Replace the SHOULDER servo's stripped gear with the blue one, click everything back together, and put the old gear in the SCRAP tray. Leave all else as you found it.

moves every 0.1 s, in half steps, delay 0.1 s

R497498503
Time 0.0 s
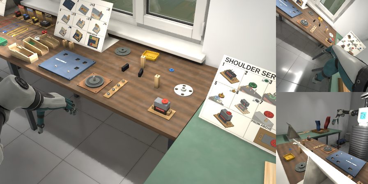C539 R429661414500600500560500580096t515488623i521606624m504606625r487607622l472604602e420602314

hold
Ri501500500r500489501l500498501
Ri502500500m501500500r500458494l502476507
R498496501m502500500r502437467l506446496
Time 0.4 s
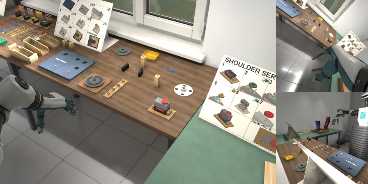C539 R429661414500600500560500580096t515488623i522605624m504606625r487598623l472602604e420602314

Rm502500500r503452448l507440467
Ri501500500l504464455
Rl501491467
Rl500501488
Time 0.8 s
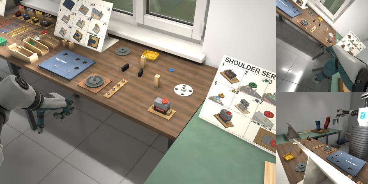C539 R429661414500600500560500580096t515488623i523605624m506606625r490540572l478537569e420603313

Rr500501495l501501495
Rl501501497
R500496504501500497500r500500498
R504496505r500500499l500500499
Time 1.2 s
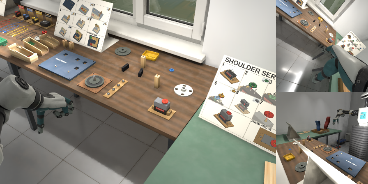C539 R429661414500600500560500580096t515488623i524605624m506606625r490541566l479539560e420603313

R509496505503498497500
R513494506506498493500
R518492508507500491500
R523492508507500491500
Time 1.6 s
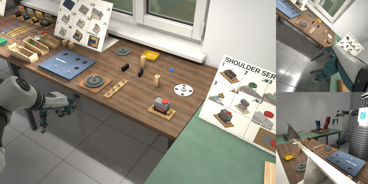C539 R432660415504600503559495580096t515488623i524605624m506606625r490540566l479539560e420607312

R527492508508498488500
R529494508509500485500
R534494504508502484500
R536496503508502484500
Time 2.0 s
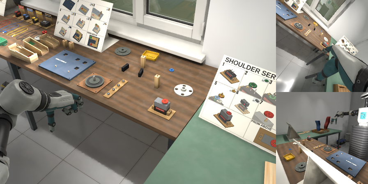C539 R439659416513599509558485580096t515488623i524605624m506606625r490540566l479539560e419616311

R538498502508502484500
R539500499508504482500e480588504
R540502499508506482500e480588508
R541506494505508481500e476590514
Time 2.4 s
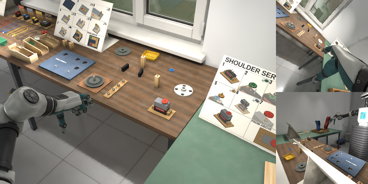C539 R448659416525596514558473577096t515488623i524605624m506606625r490540566l479539560e416633311

R538512493503510481500e469592519
R535516490501512482500e464590523
R530522490500512483500
R527526487496512484500
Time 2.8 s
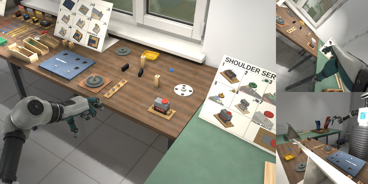C539 R457662414538591514559464572096t515488623i524605624m506606625r490540566l479539560e409652314

R523530487492514486500
R518532486490514487500
R513536488489514489500
R506538489487514490500
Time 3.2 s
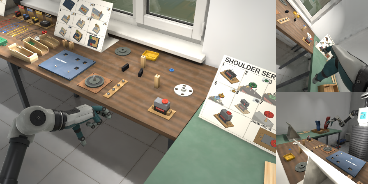C539 R462669410548588505562462568096t515488623i524605624m506606625r490540566l479539560e399670323

R501540491485514491500
R494540491482512492500
R489538494479510496500
R483534496477510496500
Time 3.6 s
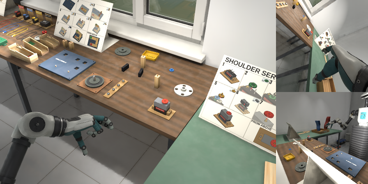C539 R463679407552585490567467567096t515488623i524605624m506606625r490540566l479539560e387684335

R480532498475508497500
R478528500475506497500
R477522501475504497500
R477520501473502498500
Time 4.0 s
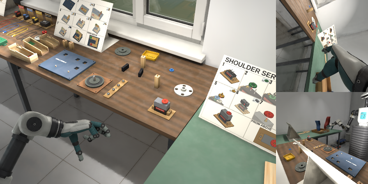C539 R459686406553580472570478568096t515488623i524605624m506606625r490540566l479539560e376691349

R476514503474500500500
R476510505477500501500
R478506505478500500500
R480506504480500499500
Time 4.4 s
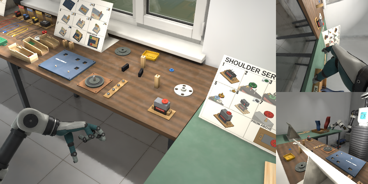C539 R454689407553574458570490571096t515488623i524605624m506606625r490540566l479539560e367693359

R482502503483498500500
R484500504487498501500
R488500503492500501500
R492498501494500500500
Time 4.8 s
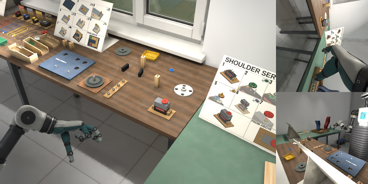C539 R451690407553569450570499572096t515488623i524605624m506606625r490540566l479539560e362694365

hold
R497496499500500500500
hold
hold
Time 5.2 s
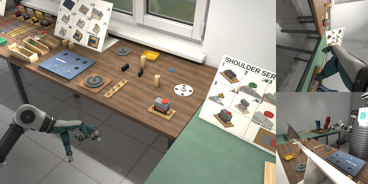C539 R451690407553568449569500572096t515488623i524605624m506606625r490540566l479539560e361694367

hold
hold
R496496502
R496494500
R496494500
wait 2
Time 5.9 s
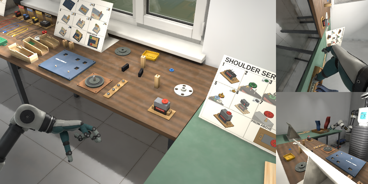C539 R450689407552568449569500572096t515488623i524605624m506606625r490540566l479539560e361694367

hold
B503500501
B509501503
B517503505
B524504508
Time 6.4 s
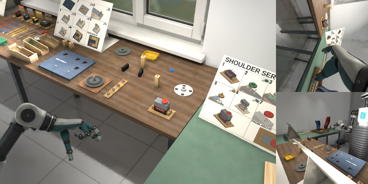C539 R451689409553568450569500572096t515488623i524605624m506606625r490540566l479539560e362694368

B530505510
B536506511
B540507513
B544507515
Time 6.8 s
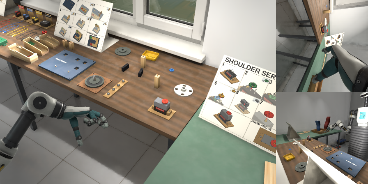C539 R457689427554568451567500574096t515488623i524605624m506606625r490540566l479539560e368694382

B548508515
B550509516
B550509516
B550508516
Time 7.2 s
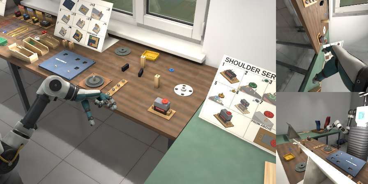C539 R464689453557568454563500578096t515488623i524605624m506606625r490540566l479539560e377694402

B549508516
B546508515
B543507514
B538506513
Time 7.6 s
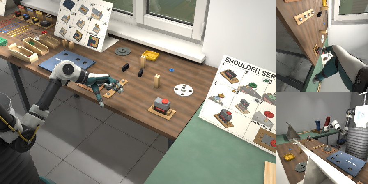C539 R470690479559568456560500580096t515488623i524605624m506606625r490540566l479539560e385694425

B534506511
B527505509
B521503507
B514502504
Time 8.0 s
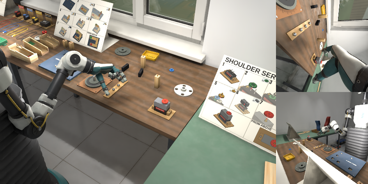C539 R473690497560568458557500582096t515488623i524605624m506606625r490540566l479539560e390694441

B507501502
hold
hold
hold
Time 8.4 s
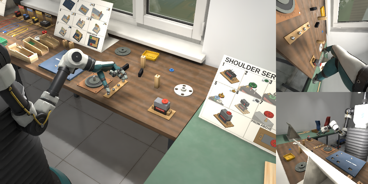C539 R473689500560568459556500583096t515488623i524605624m506606625r490540566l479539560e392694445

hold
R520500496t500502501i500497501m500498500
R544504491t500512501i500485501m500488500
R573508483t500511501m500488500
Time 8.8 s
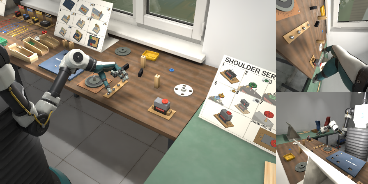C539 R476690499560568458556500583096t515490624i524603625m506605625r490540566l479539560e394694444

R591510478t500513500i500490499m500488500
R601508476t500512500i500490500m500488500
R599508479t500513500i500489500m500488500
R599510479t500506500i500495500m500494500
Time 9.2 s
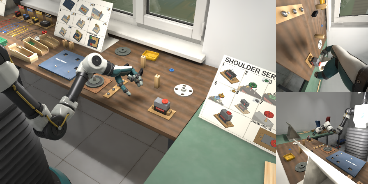C539 R496693495560568458557501582064t515507624i524585625m506587625r490540566l479539560e413689434

R599510479t500504500i500497500m500495500
R595514479502498499500t500502500i500498500m500498500
R587520480t500512499i500493500m500494499r500500498l500501498
R561532486t500504500i500498500m500497500r499500500l500500499
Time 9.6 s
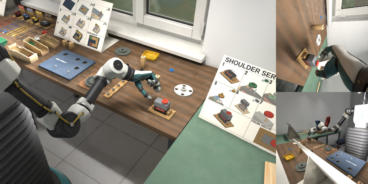C539 R517697490560568459556501583052t515513624i524579625m506581625r490540566l479539560e429681428

R530542494t500499500i500501500m500499500r500500501l500500501
R506542500i500503500m500501500l500500501
R498536501m500501500
R496522500
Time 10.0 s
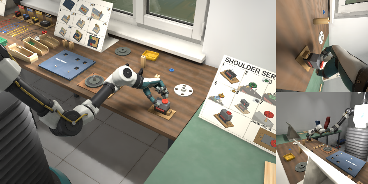C539 R524705489560568459556500583049t515515624i524579625m506579625r490540566l478539560e431680429

hold
R497498499
hold
hold
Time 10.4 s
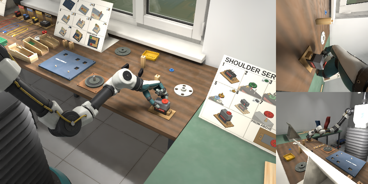C539 R524708489560568459556500583049t515515624i524579625m506579625r490540566l478539560e430680429

hold
R498496501t500505500i500495500m500495500
R500498500
Rt500505500i500495500m500495500
R500496500t500504500i500495500m500495500
Rt500504500i500495500m500495500
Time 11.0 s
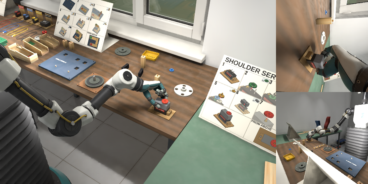C539 R524708489560568459556500583040t515519624i524574625m506574625r490540566l478539560e430680429

Rt500504500i500495500m500495500
Rt500504500i500495500m500495500
Rt500499500i500497500m501500500
Rt500510498i499495499m500496498r500500499l501500499
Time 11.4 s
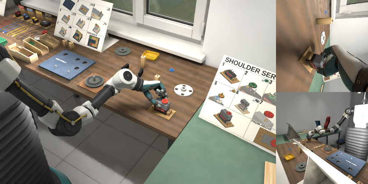C539 R524708489560568459556500583032t515522625i524568626m507569626r490540566l478539560e430680430

Rt502521494i499491497m500491496r500500497l501500497
Rt503529491i498486496m499487495
Rr500500497l500500497
Ri498485496m499486495r500500497
Rr500500497l501500498
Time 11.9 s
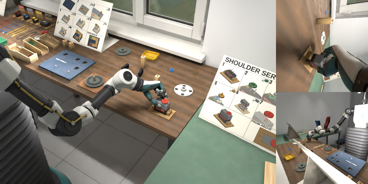C539 R524708489560568459556500583028t515525624i523568625m506568625r490540562l479539556e430680429

Rr500500497l501501498
hold
Rt503528491r500501497l500500498
R498494501
Rl500501498
Ri499486496r499501498
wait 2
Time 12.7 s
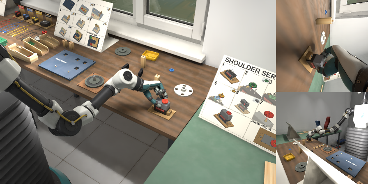C539 R525708489560568459556500583028t515524624i524567625m506567625r490541557l479541551e430680430

R497486499m500487496r500502499l500501499
R497476499
R498464501
R492458501
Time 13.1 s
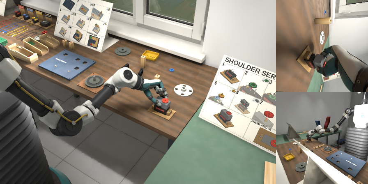C539 R525705489561568459556500583028t516524624i524568626m507568625r490543556l478542551e430680429

R477454507
R460452518
R433466532
R413484542
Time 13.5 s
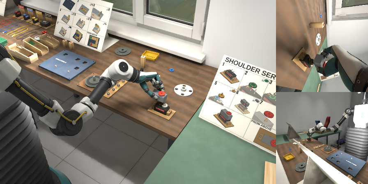C539 R519697492561568459556500583028t516524624i524568626m507568625r490543556l478542550e431680429

R402498546
R408506546
R426536536
R449566523
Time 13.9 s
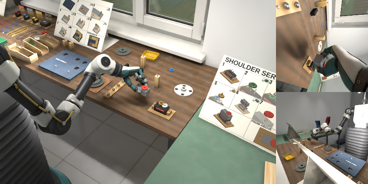C539 R500698502561568459556500583028t516524624i524568626m507568625r490543556l478542550e417687439

R471582509
R490576502
R497556499
R497528499
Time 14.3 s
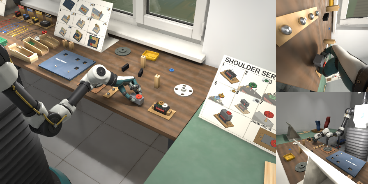C539 R495714504560568459556500583028t516524624i524568626m507568625r490543556l478542550e407691440

R498508501
R497500499
hold
hold
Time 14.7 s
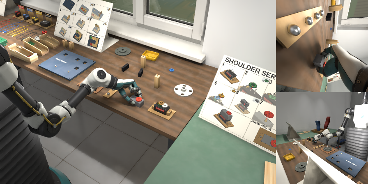C539 R495717504560568459556500583028t516524624i524568626m507568625r490543556l478542550e407691440

Rt501521494i498489497m499490496
Rt500507499i499496499m500496499
Rt500499500i500501500m500501500
Rt500497500i500503500m500503500
Rt500496500i500505500m500505500
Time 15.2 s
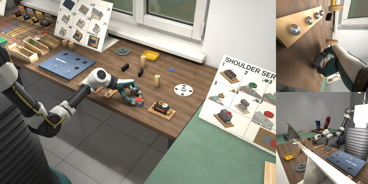C539 R495717504560568459556500583032t516522625i524569626m507569626r490543556l478542550e407691440

Rt500494500i500508500m500508500r500498504l500498504
Rt500496500i500505500m500505500l500499503
Rt500499500r500498507l501498505
R498492501r500500504l500499503
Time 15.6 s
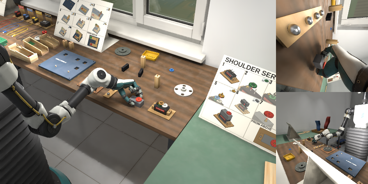C539 R495717504560568459556500583044t516517625i524576626m507576626r490541559l478541554e407691440

R498474501r500500504l500500503
R498454501l500500503
R497446499r500500502l500500502
R497452499r500500502
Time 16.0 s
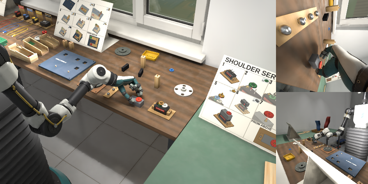C539 R495711504561568459556500583043t516518625i524576626m507576626r490541564l478540558e407691440

R497472499l501500501
R500488500r500499501
hold
Rl500499500
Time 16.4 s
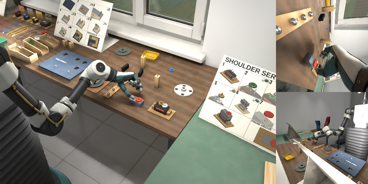C539 R495706504560568459556500583043t516518625i524576626m507576626r490540566l479540559e409691441

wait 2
Rt499499500i499501500m499499499
Rt499493501i498509501m499490495
Rt499483501i495519501m498477480
R497496499t500476499i494522499m500471462
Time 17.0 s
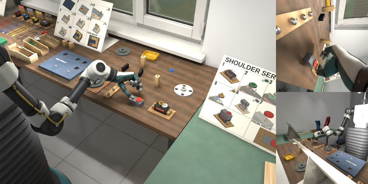C539 R495707504560568459556500583047t515513625i522582627m506568621r490540566l479539559e409691441

Rt501478497i494519497m501481458
Rm501492476
Rm500499489
Rt500498500m500500496
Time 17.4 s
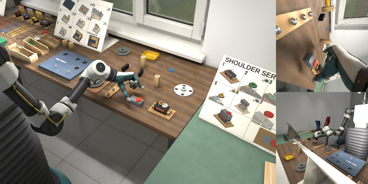C539 R495706504560568459556500583070t515489623i516605624m506543578r490540566l479539559e409691441

hold
hold
R509480494504500505500t500506502i500490502
R521466487510500513500t500514501i500483499
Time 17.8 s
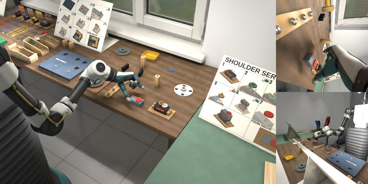C539 R495706504560569459556500583071t515488623i516605624m506543575r490540566l479539559e409691441

R536470481515500522500t500513501i500485497
R542486476518500529500t500510500i499488488
R548492474521500530500i500488484
R548492474521500530500t500502497i501490488
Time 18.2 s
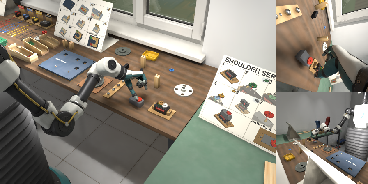C539 R503703500547582468556500583045t515503625i515582617m506543574r490540566l479539559e421685434

R546492475521500530500t500506492
R546492475522500532500t501511484
R547494472522500532500t500510485i500497500
R547494472522500532500t500510490
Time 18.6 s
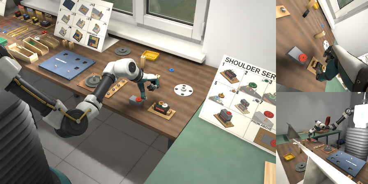C539 R513703495527594481556500583031t516513613i516575608m506543574r490540566l479539559e438673422

R550494473522500532500t499499502i501497499
R549498476521500530500t500505500i501493498m500500497r500501498l500501499
R536512481518500523500t500501498i500500499m501500500r500501500l500500501
R521526487512500514500t501507496i501496499m500500499r500500499l500500499
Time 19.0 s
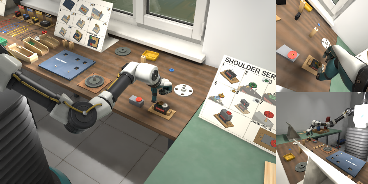C539 R523703490505600496556501583022t516519609i517569607m506543573r490541565l478539559e448661417

R510532492t501512495i501491497m500500497r500500497l501500497
R501530497t500501499i499503501m500500501r500500501l501500500
R496518500500500500500t500496501i499507502l500500502
R496504500l500500502
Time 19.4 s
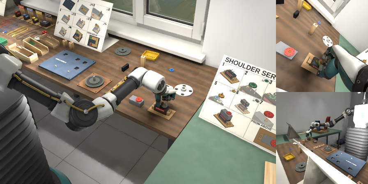C539 R525710489500600500556500583015t516525605i517568606m506543573r490540565l479539558e448661420

hold
hold
Rt501505500i500495500
hold
Ri501495500
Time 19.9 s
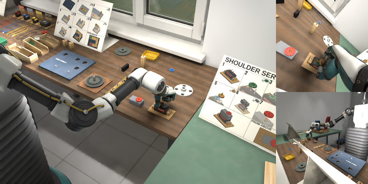C539 R525711489500600500556500583020t517522607i517571607m506543574r490541566l479539559e448661420

Rt500502500i500495500
Ri500495500
Rt500502500i500495500
Rt501503500i501495500
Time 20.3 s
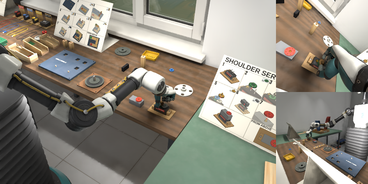C539 R525711489500600500556500583012t517527607i518564608m506543574r490541566l479539559e448661420

Rt501504500i501495500
Rt500501499i500498499r500500499
Rt500503497i500496497m500500497r500500497l500500498
hold
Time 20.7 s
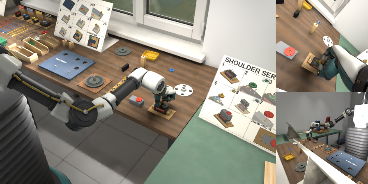C539 R525711489500600500556500583010t517528607i518562609m506543574r490541566l479539559e448661420

Rt500505498i501495498m500500497r500500497l501500497
Rm500500497r500500497
Ri501494498m500500497l501501498
Rt500504498m500500497r500500497l500500498
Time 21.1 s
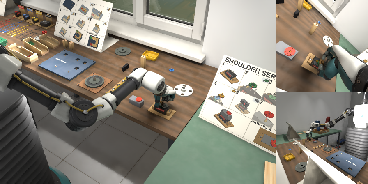C539 R525711489500600500556500583010t518528607i518563608m506543570r490541562l479539556e448661420

hold
R497490499m500500497r499501497l500501498
R497480499
R496466502
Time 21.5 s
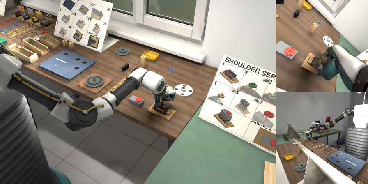C539 R525710489500600500556500583009t518529607i518563608m507544567r490541559l479540554e448661420

R490460506m500501499r500501499l500501499
R467468531
R441480556
R424490574
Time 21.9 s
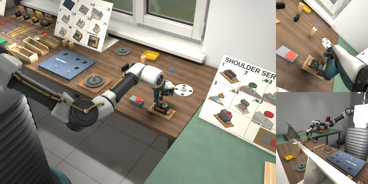C539 R522704492500600500556500583010t518529607i518563608m507544565r490542558l478541552e449660418

R423494577
R421496577
R422496575
R421498577
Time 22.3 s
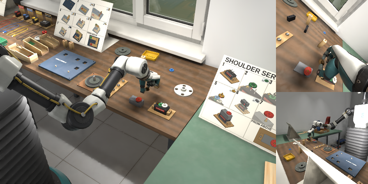C539 R507703508500600500556500583010t518529607i518563608m507544565r490542557l478541552e442670428

R423502577
R435528563
R452556546
R471576525
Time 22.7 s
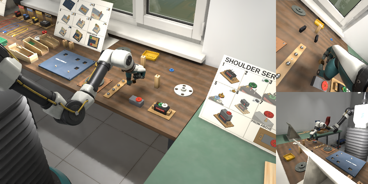C539 R491706523500600500556500583010t518529607i518563609m507544565r490542557l478541552e430679443

R489578509
R497556499
R499528498
R497510499
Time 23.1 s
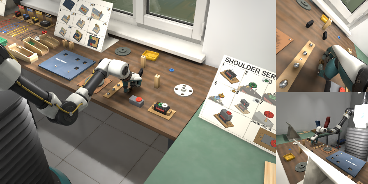C539 R488721527500600500556501583010t518529607i518563609m507544565r490542557l478541552e423683447

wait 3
Rt500502499i501497499
Rt500501500i500499500
Rt500498500i500502500
Rt499495501i499505500
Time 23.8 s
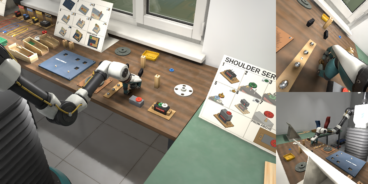C539 R488723527500600500556500583010t518529607i518563608m507544565r490542557l478541552e423683447

Rt499491500i499511499m500500502r500500502l500500502
Rt499494499m500499505l500498504
Ri499505500m500500506r500497504l500499503
Rt500500499m500500506r500497504l501498503
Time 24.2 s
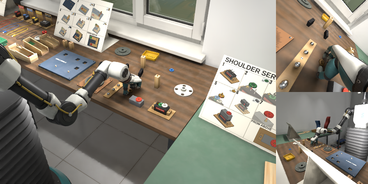C539 R488723527500600500556500583022t517521607i517572608m507544567r490542559l478541554e422683447

R499480498i500499500m500500504l501499503
R499454498r500500502
R499426498501502497500m500500501r500500502l500500502
R500406496503504492500
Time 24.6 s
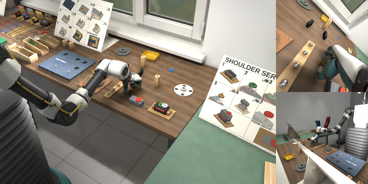C539 R488719526500600500556500583022t517521606i517573608m506544573r490539563l479539558e424683446

R507404491505504485500m500500501r500501501
R515416483505506476500r500501501
R518434480508508471500r500501501
R518444480508510467500
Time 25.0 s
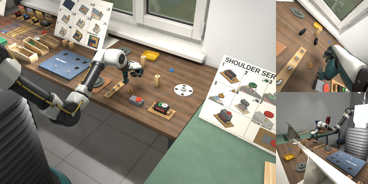C539 R491701525511599503558491581022t517521606i517573608m506544574r490540565l478539559e426682443

R518452480508510467500
R518458482509508468500
R518458482509508468500
R518460480510510466500
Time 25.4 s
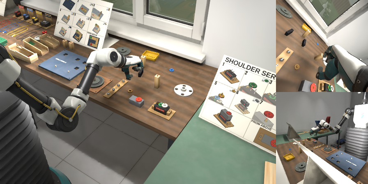C539 R496690521535594507559472576022t517521606i517573608m506544574r490540566l478539559e425683437

R518460480510510466500
R517462482509508468500
R514468486507506474500
R509478490504504483500
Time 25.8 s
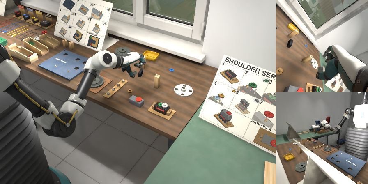C539 R501682517556582511555453569022t517521606i517573608m506544574r490540566l478539559e423685432

R504486494503504490500
R499492498500502496500
R497496499
hold
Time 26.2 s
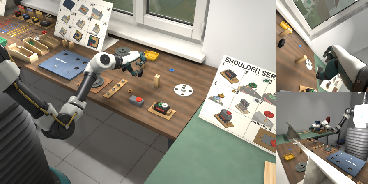C539 R503679515563577510553447567022t517521606i517573608m506544574r490540566l478539559e422685430

hold
hold
hold
R497498499
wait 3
B502497503
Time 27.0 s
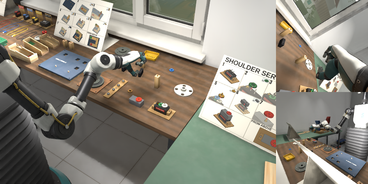C539 R503679515563577510553448567022t517521606i517573608m506544574r490540566l478539559e422685430

B509489513
B517478527
R508504503 B526468540
B533461549
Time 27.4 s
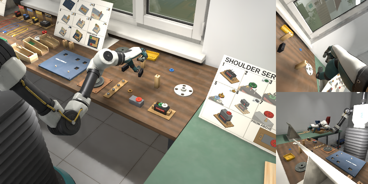C539 R506678526563576514548447570022t517521606i517573608m506544574r490540566l478539559e429685434

B537457554
B538455557
B536457554
B532462548
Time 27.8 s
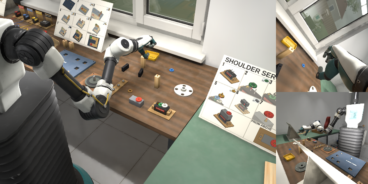C539 R516680559559577524537448577022t517521606i517573608m506544574r490540566l478539559e453685455

B525470539
B516480526
B507491511
hold
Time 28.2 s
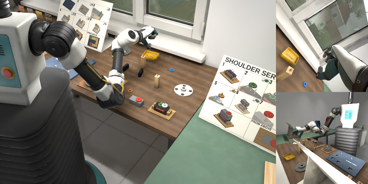C539 R518680580557577530529448580022t517521606i517573608m506544574r490540566l478539559e467685473

hold
hold
hold
hold
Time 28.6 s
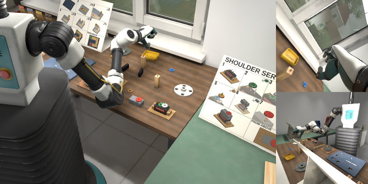C539 R517679579557577530529447580022t517521606i517573608m506544574r490540566l478539559e468685473

hold
hold
hold
hold
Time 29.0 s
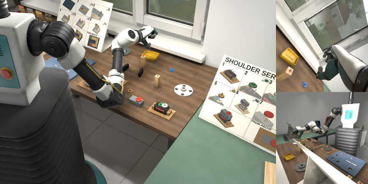C539 R517679580557577530529448580022t517521606i517573608m506544574r490540566l478539559e468685474

hold
R512504497497502508500
R526514494493504516500
R539522491488504524500
R549530489486506529500
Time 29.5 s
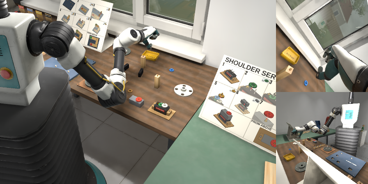C539 R520681579553580527533451581022t517521606i517573608m506544574r490540566l478539559e471683474

R556532488486506534500
R554534489486506534500
R554532489485506532500
R553534487485506532500
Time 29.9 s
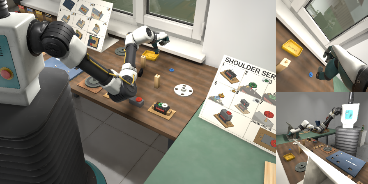C539 R531690577533593516546469584022t517521606i517573608m506544574r490540566l478539559e482675475

R554540489486506534500
R554552489485506532500
R544570491487506527500
R529586492490504519500
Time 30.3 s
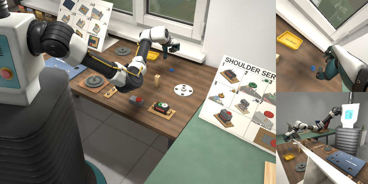C539 R542700574509599504554492584022t517521606i517573608m506544574r490540566l478539559e487668481

R513578495497502508500
R503558497
R497530497
R497508499
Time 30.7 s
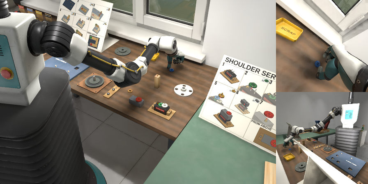C539 R546717573500600500556500583022t517521606i517573608m506544574r490540566l478539559e485668488

R497498499500500500500
R497496499
hold
hold
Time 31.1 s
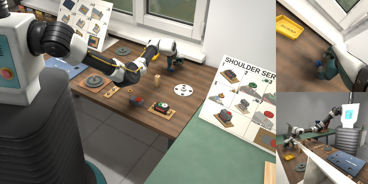C539 R546718573500600500556500583022t517521606i517573608m506544574r490540566l478539559e484669488

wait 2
R495506498
R495516498
R495520498
R497514499
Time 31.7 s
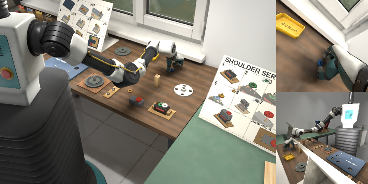C539 R546721573500600500556500583022t517521606i517573608m506544574r490540566l478539559e483669489

R497506499
hold
hold
Rt500505500i500495500
hold
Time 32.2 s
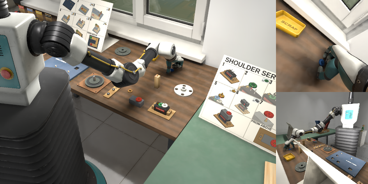C539 R546723573500600500556500583022t517521606i517572608m506544574r490540566l478539559e483670489

Ri500495500
Rt500502500i500495500
Ri500495500
Rt501502500i501495500
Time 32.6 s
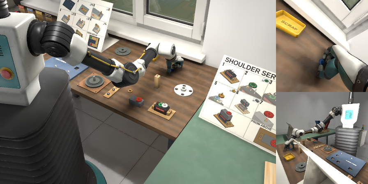C539 R546723573500600500556500583013t517526606i517565608m507544574r490540566l478539559e483670489

Rt501503500i501495500
Rt500504500i500495500
Rt500501499i500498499
Rt500503498i501496497m500500497r500500498l501500498
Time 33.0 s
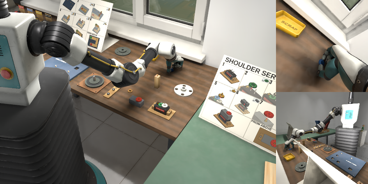C539 R546723573500600500556500583010t517527607i518562609m507544574r490540566l478539559e483670489

Rr500500497
Rm500500497r500500497l501500497
Rm500500497r500500497
Rm500500497r500500497l500500498
Rm500500497r500500497l500500498
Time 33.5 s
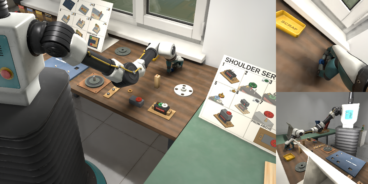C539 R546723573500600500556500583010t518528607i518563608m507544570r490540562l479539556e483670489

hold
R497490499m500500497r500501498l500501498
R497480499
R499460498
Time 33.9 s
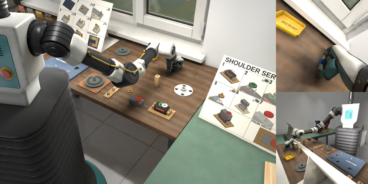C539 R546723573500600500556500583010t518528607i518563608m507544567r490540559l479539554e483670489

R498440496m500501499r499501499l500501499
R501416497503496497500
R504404498505490491500
R511410495507484486500
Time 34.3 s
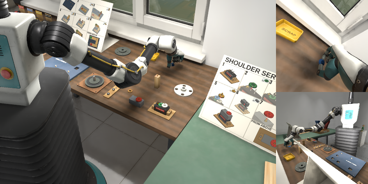C539 R546711573501600501555499583010t518528607i518563608m507545565r490541558l478541552e486668486

R516426496510478483500
R518442497513474480500
R516450498513474480500
R516456496513476480500
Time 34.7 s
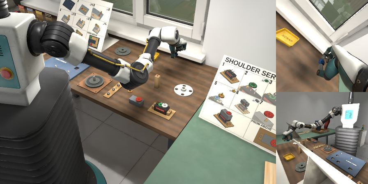C539 R550696573513599509541486590010t518528607i518563608m507545565r490541558l478541552e493663478

R516458496513476480500
R511466495511480485500
R506476498507488491500
R504486498504494494500
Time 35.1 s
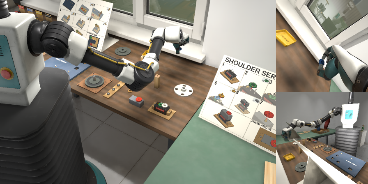C539 R554688573524595520523474594010t518528607i518563608m507545565r490541558l478541552e498658470

hold
hold
hold
R497496497 B498503497
B493510488
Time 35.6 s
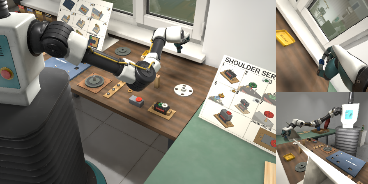C539 R555686573526594523520472594010t518528607i518563608m507545565r490541558l478541552e499657469

B486521476
B479531464
R489488494 B473539454
B470545448
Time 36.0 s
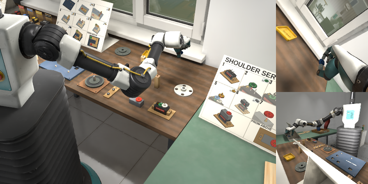C539 R553687557527594521526472592010t518528607i518563608m507545565r490541558l478541552e491656456

B469548446
B470547446
B473542451
B476536458
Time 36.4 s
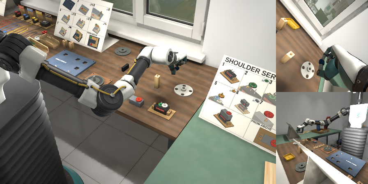C539 R543686519531594517540472587010t518528607i518563608m507545565r490541558l478541552e466657431

B482527469
B489517480
hold
hold
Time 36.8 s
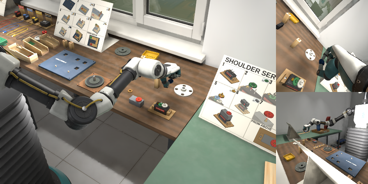C539 R534686497532594514549471582010t518528607i518563608m507545565r490541558l478541552e449657417

hold
hold
hold
hold
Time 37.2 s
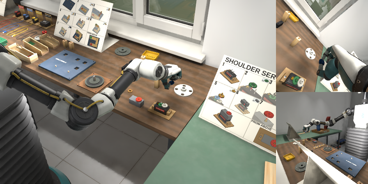C539 R536687497532594513549472582010t518528607i518563608m507545565r490541558l478541552e449657417

hold
hold
R491506495498500505500
R485516489494502513500
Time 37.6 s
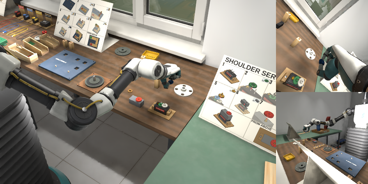C539 R535686497532594513549472583010t518528607i518563608m507545565r490541558l478541552e449657417

R478528483491502521500
R472536479489502526500
R471540477488502529500
R471540477487502527500
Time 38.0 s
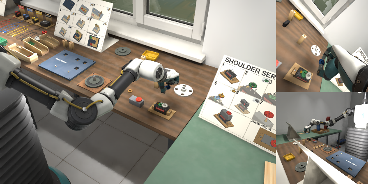C539 R531693494519598507553484583010t518528607i518563608m507545565r490541558l478541552e449656417

R475540482490502523500
R481538484492502518500
R487532490494502511500
R492524497
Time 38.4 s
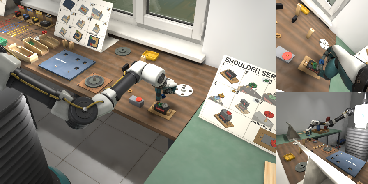C539 R526703489501600500556499583010t518528607i518563608m507545565r490541558l478541552e449658419

R497512499
R497502499
R497498499
hold
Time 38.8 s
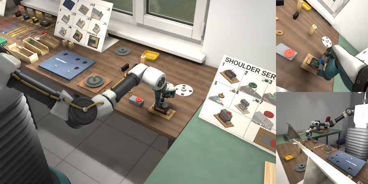C539 R525707489499600498556502583010t518528607i518563608m507545565r490541558l478541552e448660421

hold
hold
R497498499
R497502499
R497504499
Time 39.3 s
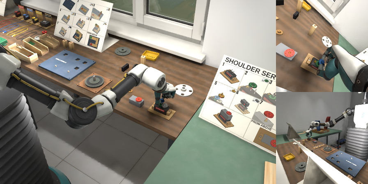C539 R525707489499600498556502583010t518528607i518563608m507545565r490541558l478541552e448660421

R496504500
R496506500502500499500
R497506499
R497506499
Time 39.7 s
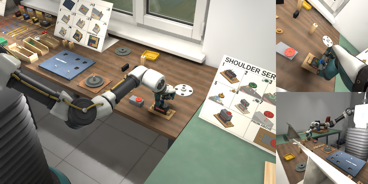C539 R525709489500600499556501583010t518528607i518563608m507545565r490541558l478541552e447661422

R497504499
R497502499
hold
hold
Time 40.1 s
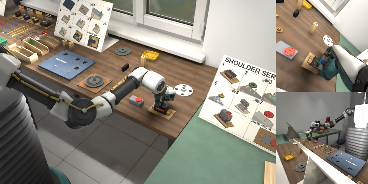C539 R525711489500600499556501583010t518528607i518563608m507545565r490541558l478541552e447661422

Rt499502499i501496499r500501500
Rt499501500i500499500
Rt500499500i500501500r500499500
Rt500496501i499503500r500499500
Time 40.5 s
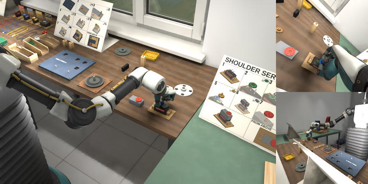C539 R525711489500600499556501583010t518528607i518563608m507545565r490542558l478541552e447661422

Rt500494501i500505500
Rt499494499i499508499m500499504r500500503l500499503
Rt499497499m500499507r500500504l500499504
Rm500499507l500499502
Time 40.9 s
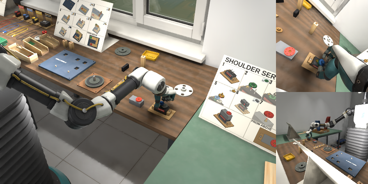C539 R525711489500600499556501583020t517522607i517570608m507544567r490541560l478540554e447661422

R497492499m500500505r500500502l500500502
R497474499r500500502
R496456500r500500502l501500502
R497450499r500500502
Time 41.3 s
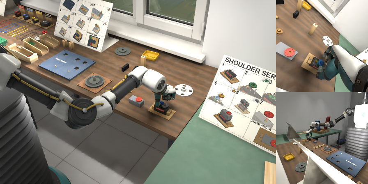C539 R525708489500600499556501583021t517522607i517572607m507544574r490541563l478540557e447661421

R497458499r500500502l501500502
R497474499
R497488499r500499501
Rr500499501l500499501
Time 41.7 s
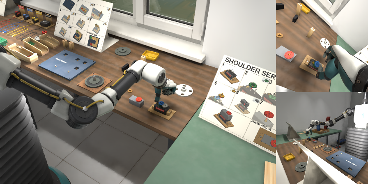C539 R525701489500600499556501583021t517522607i517572607m507544574r490541565l479540559e449657419

hold
Ri500500501
Rt501498504i500504506m499500505
Rt501490513i501514515m499502521
Rt501478516i502525515m498522542
Rt500471511i504527508m500555543
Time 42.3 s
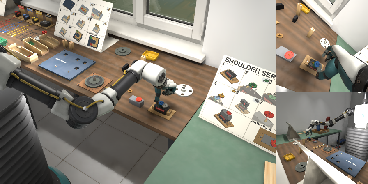C539 R525701489500600499556501583034t518515617i517584620m506544590r490540566l478539560e449657419

Rt500478503i506514502m501552526
Rt498489499i505504500m502535507
Rt497496499i503502500m501516500
hold
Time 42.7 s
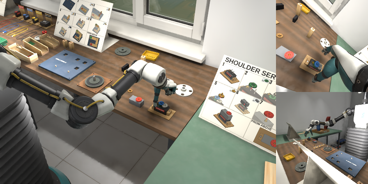C539 R525701489500600499556501583096t517489623i523604625m506601626r490540566l478539560e449657419

hold
R481494508494500491500t500512502i500493501m500493500
R464490517486500482500i500488501m500488500
R451492522481500473500t500514501m500489500
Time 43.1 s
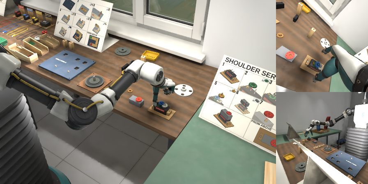C539 R523701490504600496556501583090t515495625i524599627m506601626r490540566l478539560e449658419

R447496524479500470500t500510499i500495498m500489499
R443498525480500467500t500508500i500493499m500489500
R444498527480500467500t500501500i500500499m500499500
R446500526478500468500t500506500i500497500m500497500r500500499l500501499
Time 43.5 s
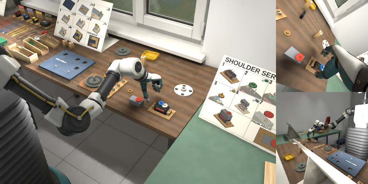C539 R513701495526595482557500582065t515507625i524588625m506587625r490540566l478539560e441668420

R446500526478500468500t500499500i500499500m500499500r500501500l501500500
R446500526478500466500t500504500i500496501m500496500r500500499l501500499
R446504526478500466500t500501500i500496500m500497500r500500501l500500501
R445516524478500468500t500503500i500499500m500499500r500499500l500501500
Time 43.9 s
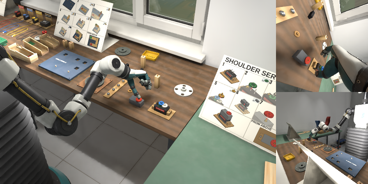C539 R503701500547582468557500582061t515509625i524586626m506585625r490540565l479539559e425682432

R449530523479500470500t500500499i500498500m500499500r500500501l500500501
R467544514485500480500t500503500i500499500m500497500r500501500l500500499
R487552505t500499500i500501500m500499500l500499500
R497536499t500499500i500499500
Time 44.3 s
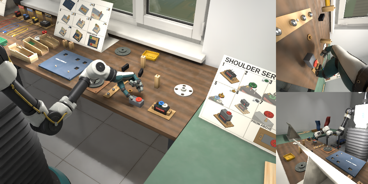C539 R494708504560569459557500582056t515512624i524584626m506583625r490540566l479539559e408690442

R499512498i500499500
Rr500499500
R497496499499500498500
hold
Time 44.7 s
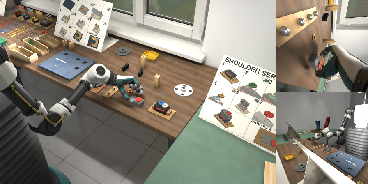C539 R495712504560568458557500582058t515510624i524583626m506583625r490540566l478539560e407691441

hold
hold
R499506498t500505500i500495500m500495500
R499518498
R499522498t500505500i500495500m500495500
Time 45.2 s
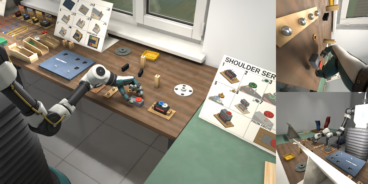C539 R495713504560568458557500582053t515513624i524580626m506580626r490540566l478539560e406691441

R497516499t500504500i500495500m500495500
R497508499t500504500i500494500m500495500
Rt500504500i500494500m500495500
Rt500504500i500494500m500495500
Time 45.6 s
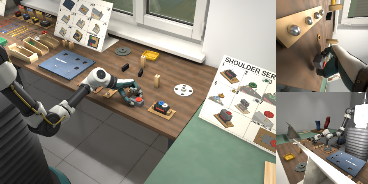C539 R495717504560568458557500582041t515518624i524574626m506574626r490540566l478539560e406691441

Rt500504500i500494500m500495500
Rt500504500i500494500m500495500
Rt500504500i500494500m500495500
Rt500499500i500499500m500494500
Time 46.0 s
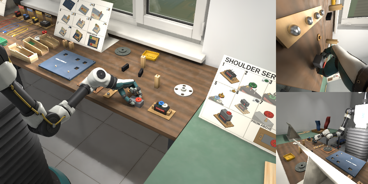C539 R495717504560568458557500582032t515521625i524567626m506568626r490540566l478539560e406691441

Rt500506499i500496499m500498499
Rt501516496i499492497m500495497r500501498l501501498
Rt502525494i498489497m500492496r500500497
Rt502525493i498488496m500490496r500500497l501501497
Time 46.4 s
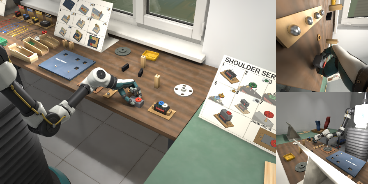C539 R495717504560568458557500582029t515522624i524566626m506566625r490540565l479539558e406691441

Ri498487496r500500497
Rm499489496r500500497l500500498
Rr500500497l500500498
Rr500500497l500500498
R497490499
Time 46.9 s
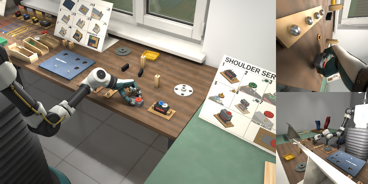C539 R495717504560568458557500582028t515523624i523566626m506566625r490540561l479540555e406691441

R497482499r500501497l500501498
R497464499
R500446500
R506422498r499501499l500501498
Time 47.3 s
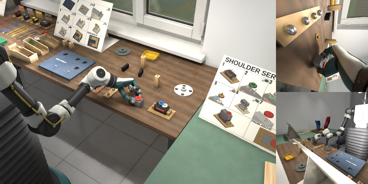C539 R495714503560568458557500582028t515523624i523566626m506566625r490541557l478541552e406691441

R516412491
R541430479
R567460464r500502499
R584480457
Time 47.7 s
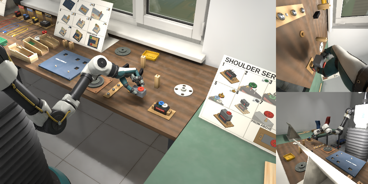C539 R499698501560568458557500582028t515523624i523566626m506566625r490542556l478542551e414688440

R586490456
R582496458
R571500463
R544512476
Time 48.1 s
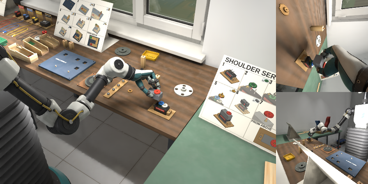C539 R518697492560568458557500582028t515523624i523566626m506566625r490543556l478542550e428680432

R519520488
R503516497
hold
hold
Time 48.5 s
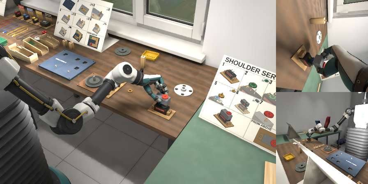C539 R525700489560568458557500582028t515523624i523566626m506566625r490543556l478542550e431678430

hold
R498498501
R499502503
R499510503501500502500
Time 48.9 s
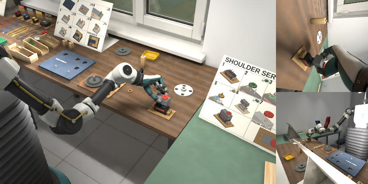C539 R525701489560568458557500582028t515523624i523566626m506566625r490543556l478542550e431679430

R498514501
R497516499
R497512499
R497510499
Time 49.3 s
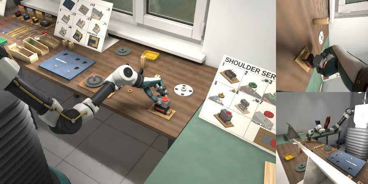C539 R525705489560569458557500582028t515523624i523566626m506566625r490543556l478542550e430679431

R497508499
R497506499
R497504499
R497506499
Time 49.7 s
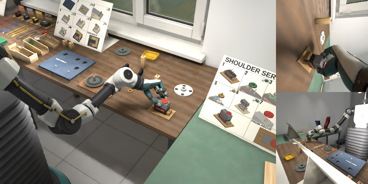C539 R525707489560569458557500582028t515523624i523566626m506566625r490543556l478542550e429680431

R497506499
R497508499
R497510499
hold
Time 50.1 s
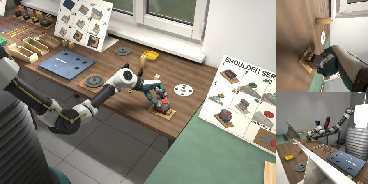C539 R525708489560568459557500582028t514522624i523566625m506566625r490543556l478542550e429680432

R497508499
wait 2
R497504499
R497498499
R497494499
R497490499
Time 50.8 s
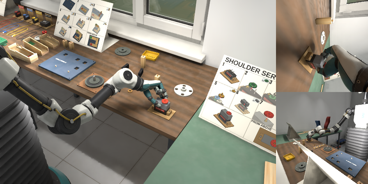C539 R525708489560569459557500582028t514522624i523566625m506566625r490543556l478542550e429680432

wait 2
Rt502518496i499491498m500493498
Rt501506499i500497499m500497499
Rt500499500i500501500m500501500
Rt499497500i500503500m500503500
Rt499495500i499504500m500505500
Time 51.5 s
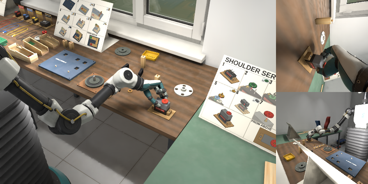C539 R525708489560569459557500582031t515521624i524567626m506567626r490543556l478542550e429680431

Rt500494500i500509500m500508500r500498504l500499504
Rt500498500i500507500r500499503l500499503
Rt500501500r500498506l501498505
R497494499r500499504l500500503
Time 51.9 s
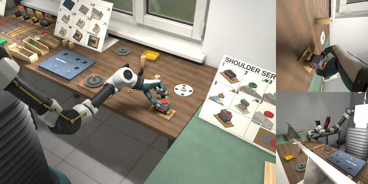C539 R525707489560569458557500582044t515516624i523575626m506575626r490542559l478541553e429680431

R497476499r500500504l500500503
R497456499r500500502l500500502
R498450501r500500502
R497458499r500500502l501500501
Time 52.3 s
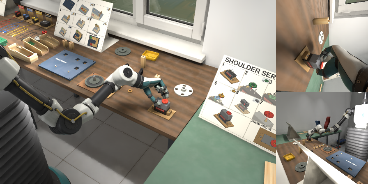C539 R525703489560569458557500582044t515518624i523576626m506576626r490541563l478540557e430679431

R497472499r500500502l501500501
Rr500499501
Rr500499501l500499501
hold
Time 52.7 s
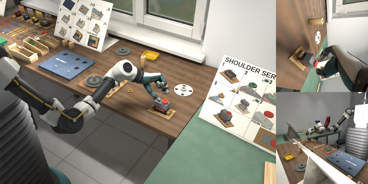C539 R525698489560569458557500582044t515518624i523576626m506576626r490540566l479539559e432678430

hold
Rt500497501i500504501m500495498
Rt500488501i497514501m499482487
Rt500478500i495520500m499470468
Rt500476498i494520498m500476459
Rt500483498i494515497m501488469
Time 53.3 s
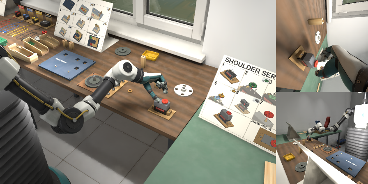C539 R525698489560569458557500582052t515505626i521591627m505555609r490540566l478539559e432678430

Rt500491498m501498483
Rm501500492
Ri500501500
R496496502t500505501i500495501
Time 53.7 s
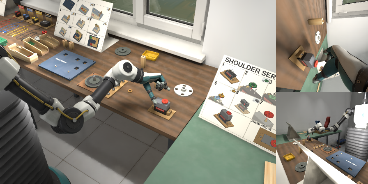C539 R525698489560569458557500582071t515488623i515604624m506544576r490540566l478539559e432678430

R487496512504500505500t500512501i500488501
R475496523509500511500t500514501i500485498
R459494538515500520500t500512497i500488493
R449496549518500527500t500511492i501486483
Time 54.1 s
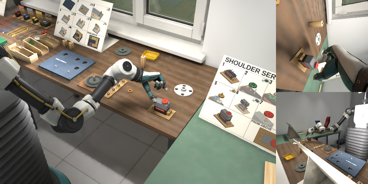C539 R522698492557572461557500582054t515499624i515592625m506544574r490540566l478539559e431678432

R445496555521500530500t501512483i501489485
R445496555521500530500t501509486i501491491
R445496555521500530500t500510491i500497498
R443498556522500532500t500504497i501497500
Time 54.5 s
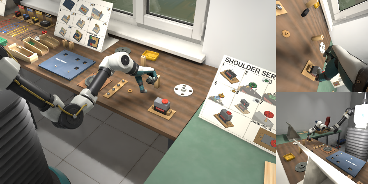C539 R511699504540587472557500582030t516515609i516576608m506544574r490540566l478539559e430679438

R445498555522498532500t500504499i500498500
R444500553521498530500t500501499
R444506553521500530500t500505499i500495499m500500498r500501498l501501498
R446518552521500530500t501500500i500498500m499500500r500500499l501500500
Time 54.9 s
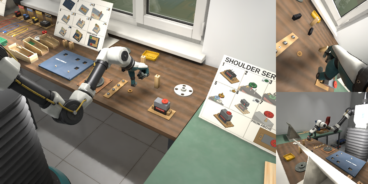C539 R498700516519597487556500583023t516520606i517572607m506544574r490540566l478539559e429679444

R456548541516500524500t501503500i501496499m500500499r500500498l500500499
R471572529511500517500t500499501i499503501m500500501r500500501l500500501
R482574514t500499500l500500501
R493554503503500503500
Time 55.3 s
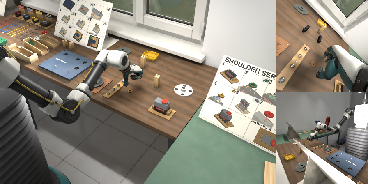C539 R489710526501600498556501583019t517523606i517569607m506544573r490540565l479539558e425681447

R497530499i500501500
R499508498
hold
R497496499
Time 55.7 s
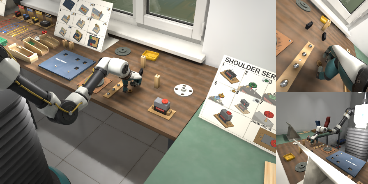C539 R488718527499600500556501583022t517521606i517573608m506544574r490540566l479539559e423682447

hold
hold
R498508501
R497518499
R497520499
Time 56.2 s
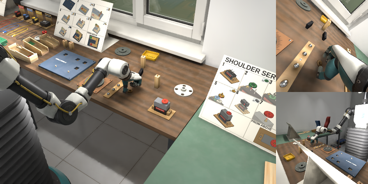C539 R488720527499600500556500583022t517521606i517573608m506544574r490540566l479539559e423682447

R497516499
hold
R497500499
hold
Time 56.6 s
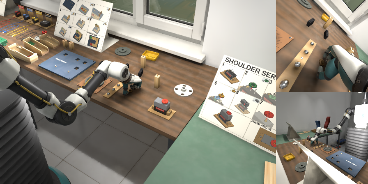C539 R488723527499600500556500583022t517521606i517573608m506544574r490540566l479539559e422683447

hold
Rt500505500i500495500
hold
Ri500495500
Ri501495500
Rt501501500i501495500
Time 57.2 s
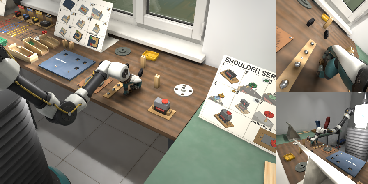C539 R488723527499600500556500583015t517526606i517568608m506544574r490540566l479539559e422683447

Rt501502500i501495500
Rt500503500i500495500
Rt500504500i500495500
Rt500501499i500498498
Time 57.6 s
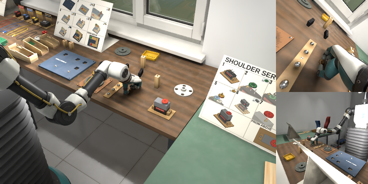C539 R488723527500600500556500583011t518527606i518562608m506544574r490540566l479539559e422683447

Rt500503498i501496497m500500497r500500497l500500498
Rl501500497
Rm500500497r500500497
Rm500500497r500500497l501501498
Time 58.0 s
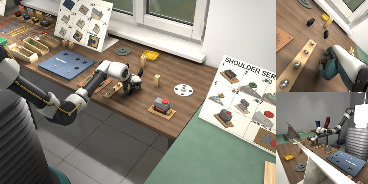C539 R488723527499600500556500583010t518528607i518563608m506544572r490540564l479539557e422683447

Rm500500497r500500497l500500498
hold
R497492499m500500497r500500497l500500498
R497486499
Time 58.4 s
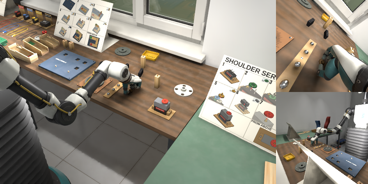C539 R488723527499600500556500583010t518528607i518563608m506544568r490540561l479539555e422683447

R500472500
R498450501m500501498r500501499l500501499
R500428496504504498500
R503412486507510497500
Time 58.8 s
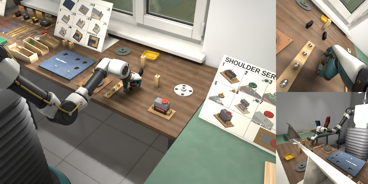C539 R488718527500600500556500583010t518528607i518563608m506544565r490541558l479540553e423682447

R508416473513516495500r499501499l500501499
R512436465519520494500
R513458462524524495500
R514466460526526494500
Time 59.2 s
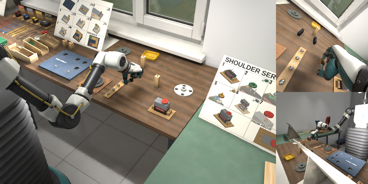C539 R490702522504600509564491576010t518528607i518563608m506545564r490542557l478541552e428681438

R512472461526526494500
R513476462525524492500
R513478462525524492500
R512478461526526494500
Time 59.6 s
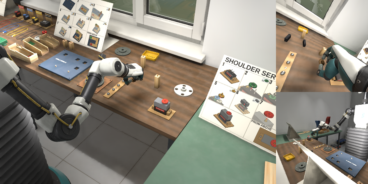C539 R494696515512596526576474559010t518528607i518563608m506545564r490542557l478541552e429679421

R510478461526526494500
R511478463523526493500
R513478462523526493500
R513480462526524494500
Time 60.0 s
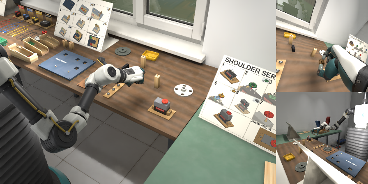C539 R497692507523589540584462538010t518528607i518563608m506545564r490542557l478541552e430674407

R510482466524524495500
R509482468521522494500
R507484475517518495500
R505488485512512497500
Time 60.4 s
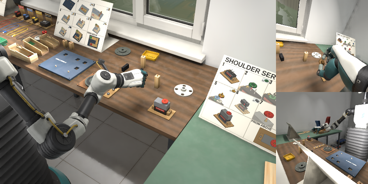C539 R500688500534580549587453516010t518528607i518563608m506545564r490542557l478541552e431668398

R502494495506506498500
hold
hold
R498496501
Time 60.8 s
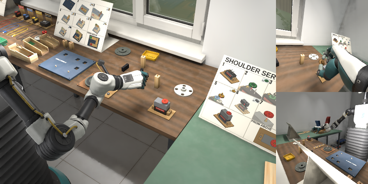C539 R501687498538577551587451509010t518528607i518563608m506545564r490542557l478541552e431667396

hold
B501499503
B504498512
B509496524
B514493537
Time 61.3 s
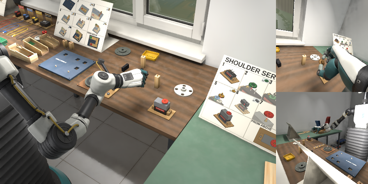C539 R501686502537576553586451511010t518528607i518563608m506545564r490542557l478541552e433667398

B518491549
B521490558
B524489566
B526487572
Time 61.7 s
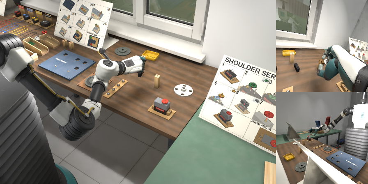C539 R498687533529577558584451524010t518528607i518563608m506545564r490542557l478541552e445667417

B527487574
B528487576
B527488573
B526488570
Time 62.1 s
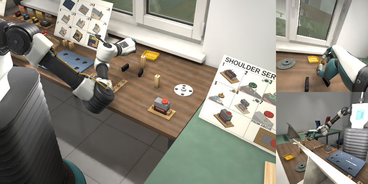C539 R484687575515577562576451542010t518528607i518563608m506545564r490542557l478541552e459667450

B523489564
B520490555
B517492545
B512494533
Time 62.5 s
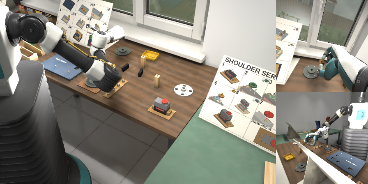C539 R466687607503577564567451556010t518528607i518563608m506545564r490542557l478541552e465667481

B508496522
hold
hold
hold
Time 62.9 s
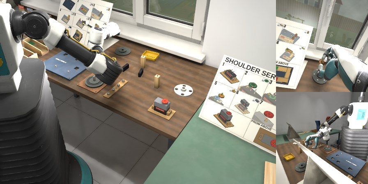C539 R460687616500577564564451559010t518528607i518563608m506545564r490542557l478541552e466667493

hold
hold
hold
hold
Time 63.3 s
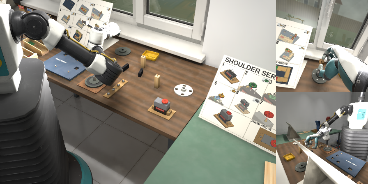C539 R460687615500577564564451559010t518528607i518563608m506545564r490542557l478541552e465667492

hold
R518504497496508500500
R541512494489518500500
R561518495484526502500
R571522493481530501500
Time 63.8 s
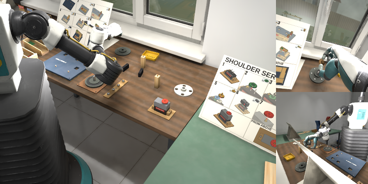C539 R464688615503579561567453557010t518528607i518563608m506545564r490542557l478541552e466666493

R577526493478532500500
R577526493479532502500
R575526493479532502500
R575524493480532499500
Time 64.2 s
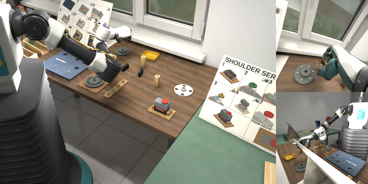C539 R481695613514587547580462546010t518528607i518563608m506545564r490542557l478541552e465667498

R575524493480534499500
R577524493478534500500
R577524493479532502500
R577526493481532501500
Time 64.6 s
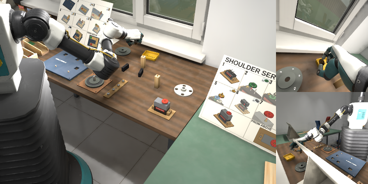C539 R498701611522593529590469531010t518528607i518563608m506545564r490542557l478541552e461670508

R577524493480532499500
R572524492480530499500
R558518494485526500500
R541512494488518498500
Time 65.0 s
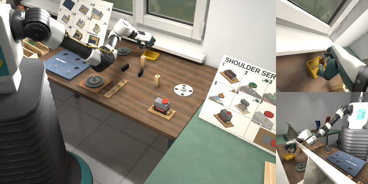C539 R515707609525596509596474514010t518529607i518563608m506545564r490542557l478541552e454669523

R522502495495510498500
hold
R499496498
hold
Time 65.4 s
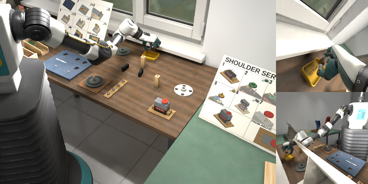C539 R521709608525597502596474507010t518529607i518563608m506545564r490542557l478541552e451667531

hold
hold
R497512497t499502498r500501500
R497528497
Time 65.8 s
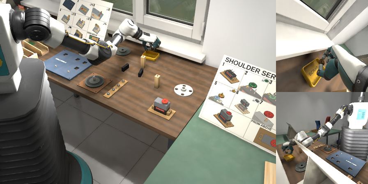C539 R521710608526597502596474507010t518529607i518563608m506545564r490542557l478541552e451667531

R495532498500498500500
R495526498
R498520496
R498516496t499501499i501497499m500499501l501500501
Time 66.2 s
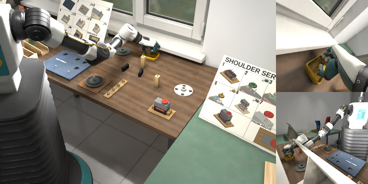C539 R520717608526597502596474508010t518529606i518563608m506545564r490543557l478541552e448668532

R497508497m500499502r500499501l501499502
Ri500497499m500499502r500499502
R498496496m500500502r500499502
Rl500500501
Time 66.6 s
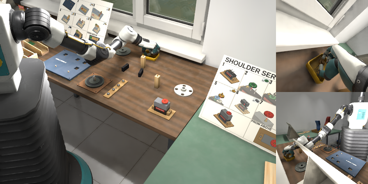C539 R520719608526597502596474508010t517529606i518563608m506544566r490542559l479541554e447669533

hold
hold
R499494498
hold
hold
R498494496
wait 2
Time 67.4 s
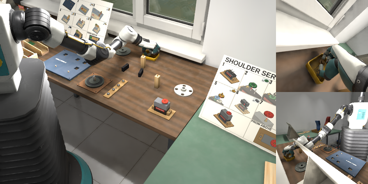C539 R521719608526597502596474508010t517529606i518563608m506544567r490541560l478541554e447669533

Rt500500499i500498499
Rt501500500i500499500
Rt500498500i500502500
Rt499495501i499505500
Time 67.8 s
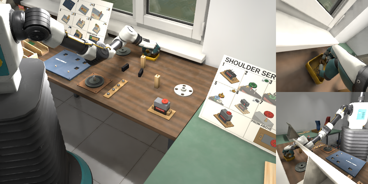C539 R521719608526597502596474508010t517528606i518563608m506544567r490541560l478541554e447669533

Rt499497500i499506500m500500501r500500501l500500501
Rm500500504r500500502l500500502
Rm500500505
Ri500500499m500500505r500500502l500500502
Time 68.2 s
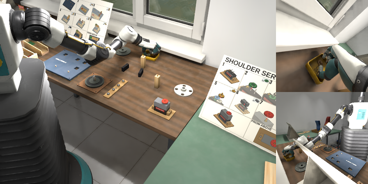C539 R521719608526597502596474508017t516525606i517569609m506544569r490541561l478540555e447669533

R497482497r500500502
R497460497r500500502l500500502
R498446496t501500500r500500502
R498448496
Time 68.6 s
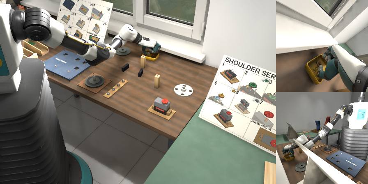C539 R520716608526597502596474508016t516525606i517569608m506544574r490541563l478540557e449669531

R499462498r500499501l501499501
R499480498r500499501
hold
Rr500500501
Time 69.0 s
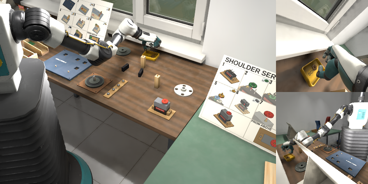C539 R521708608526597502596474508017t517525606i517569608m506544574r490541565l478540559e451667530

hold
hold
R484484483506500493500t499494500i499506500
R469470467512500487500t498487507i498516510
R456458451518500482500t498484515i498520518
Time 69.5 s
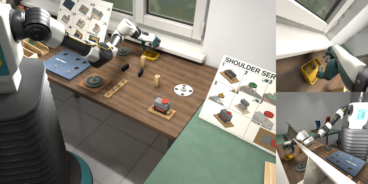C539 R519707606529596505595471507022t517521607i516573608m506544574r490540566l479539559e452668527

R447450444521502478500t500484516
R438448437523500478500
R433444436526500474500t501496503i500501501
R435444436526500474500t500499501i500501500
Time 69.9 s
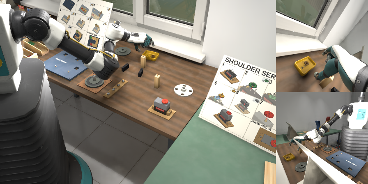C539 R508697595544588519589455501049t516503624i515591626m506544574r490540566l479539559e461670506

R438446437525500477500t500499500
R450456451520500481500t498499500
R468470470514500486500t499499500
R483484485
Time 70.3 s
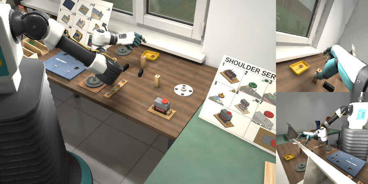C539 R497687584557575533581442492051t515502625i515592625m506544574r490540566l479539559e466666492

hold
hold
hold
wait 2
R496498502
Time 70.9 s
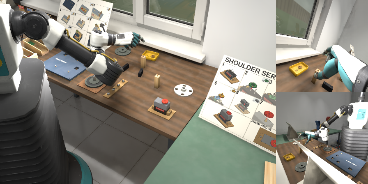C539 R496686583558574534580441492051t515501625i515592625m506544574r490540566l479539559e466666491

hold
hold
hold
hold
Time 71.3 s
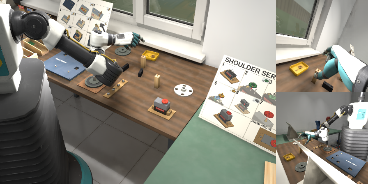C539 R495686583558574534580441492051t515502625i515592625m506544574r490540566l479539559e466667491

hold
hold
hold
hold
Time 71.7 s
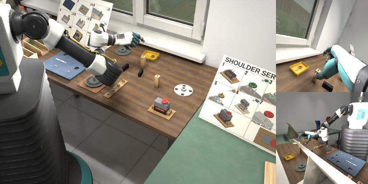C539 R495686583558574534580441492051t515502625i515592625m506544574r490540566l479539559e466667491

hold
hold
hold
hold
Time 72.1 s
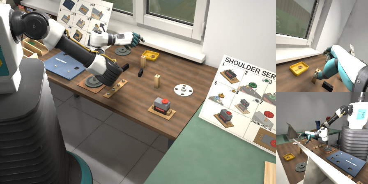C539 R495686583558574534580441492051t515502625i515592625m506544574r490540566l479539559e466667491

done
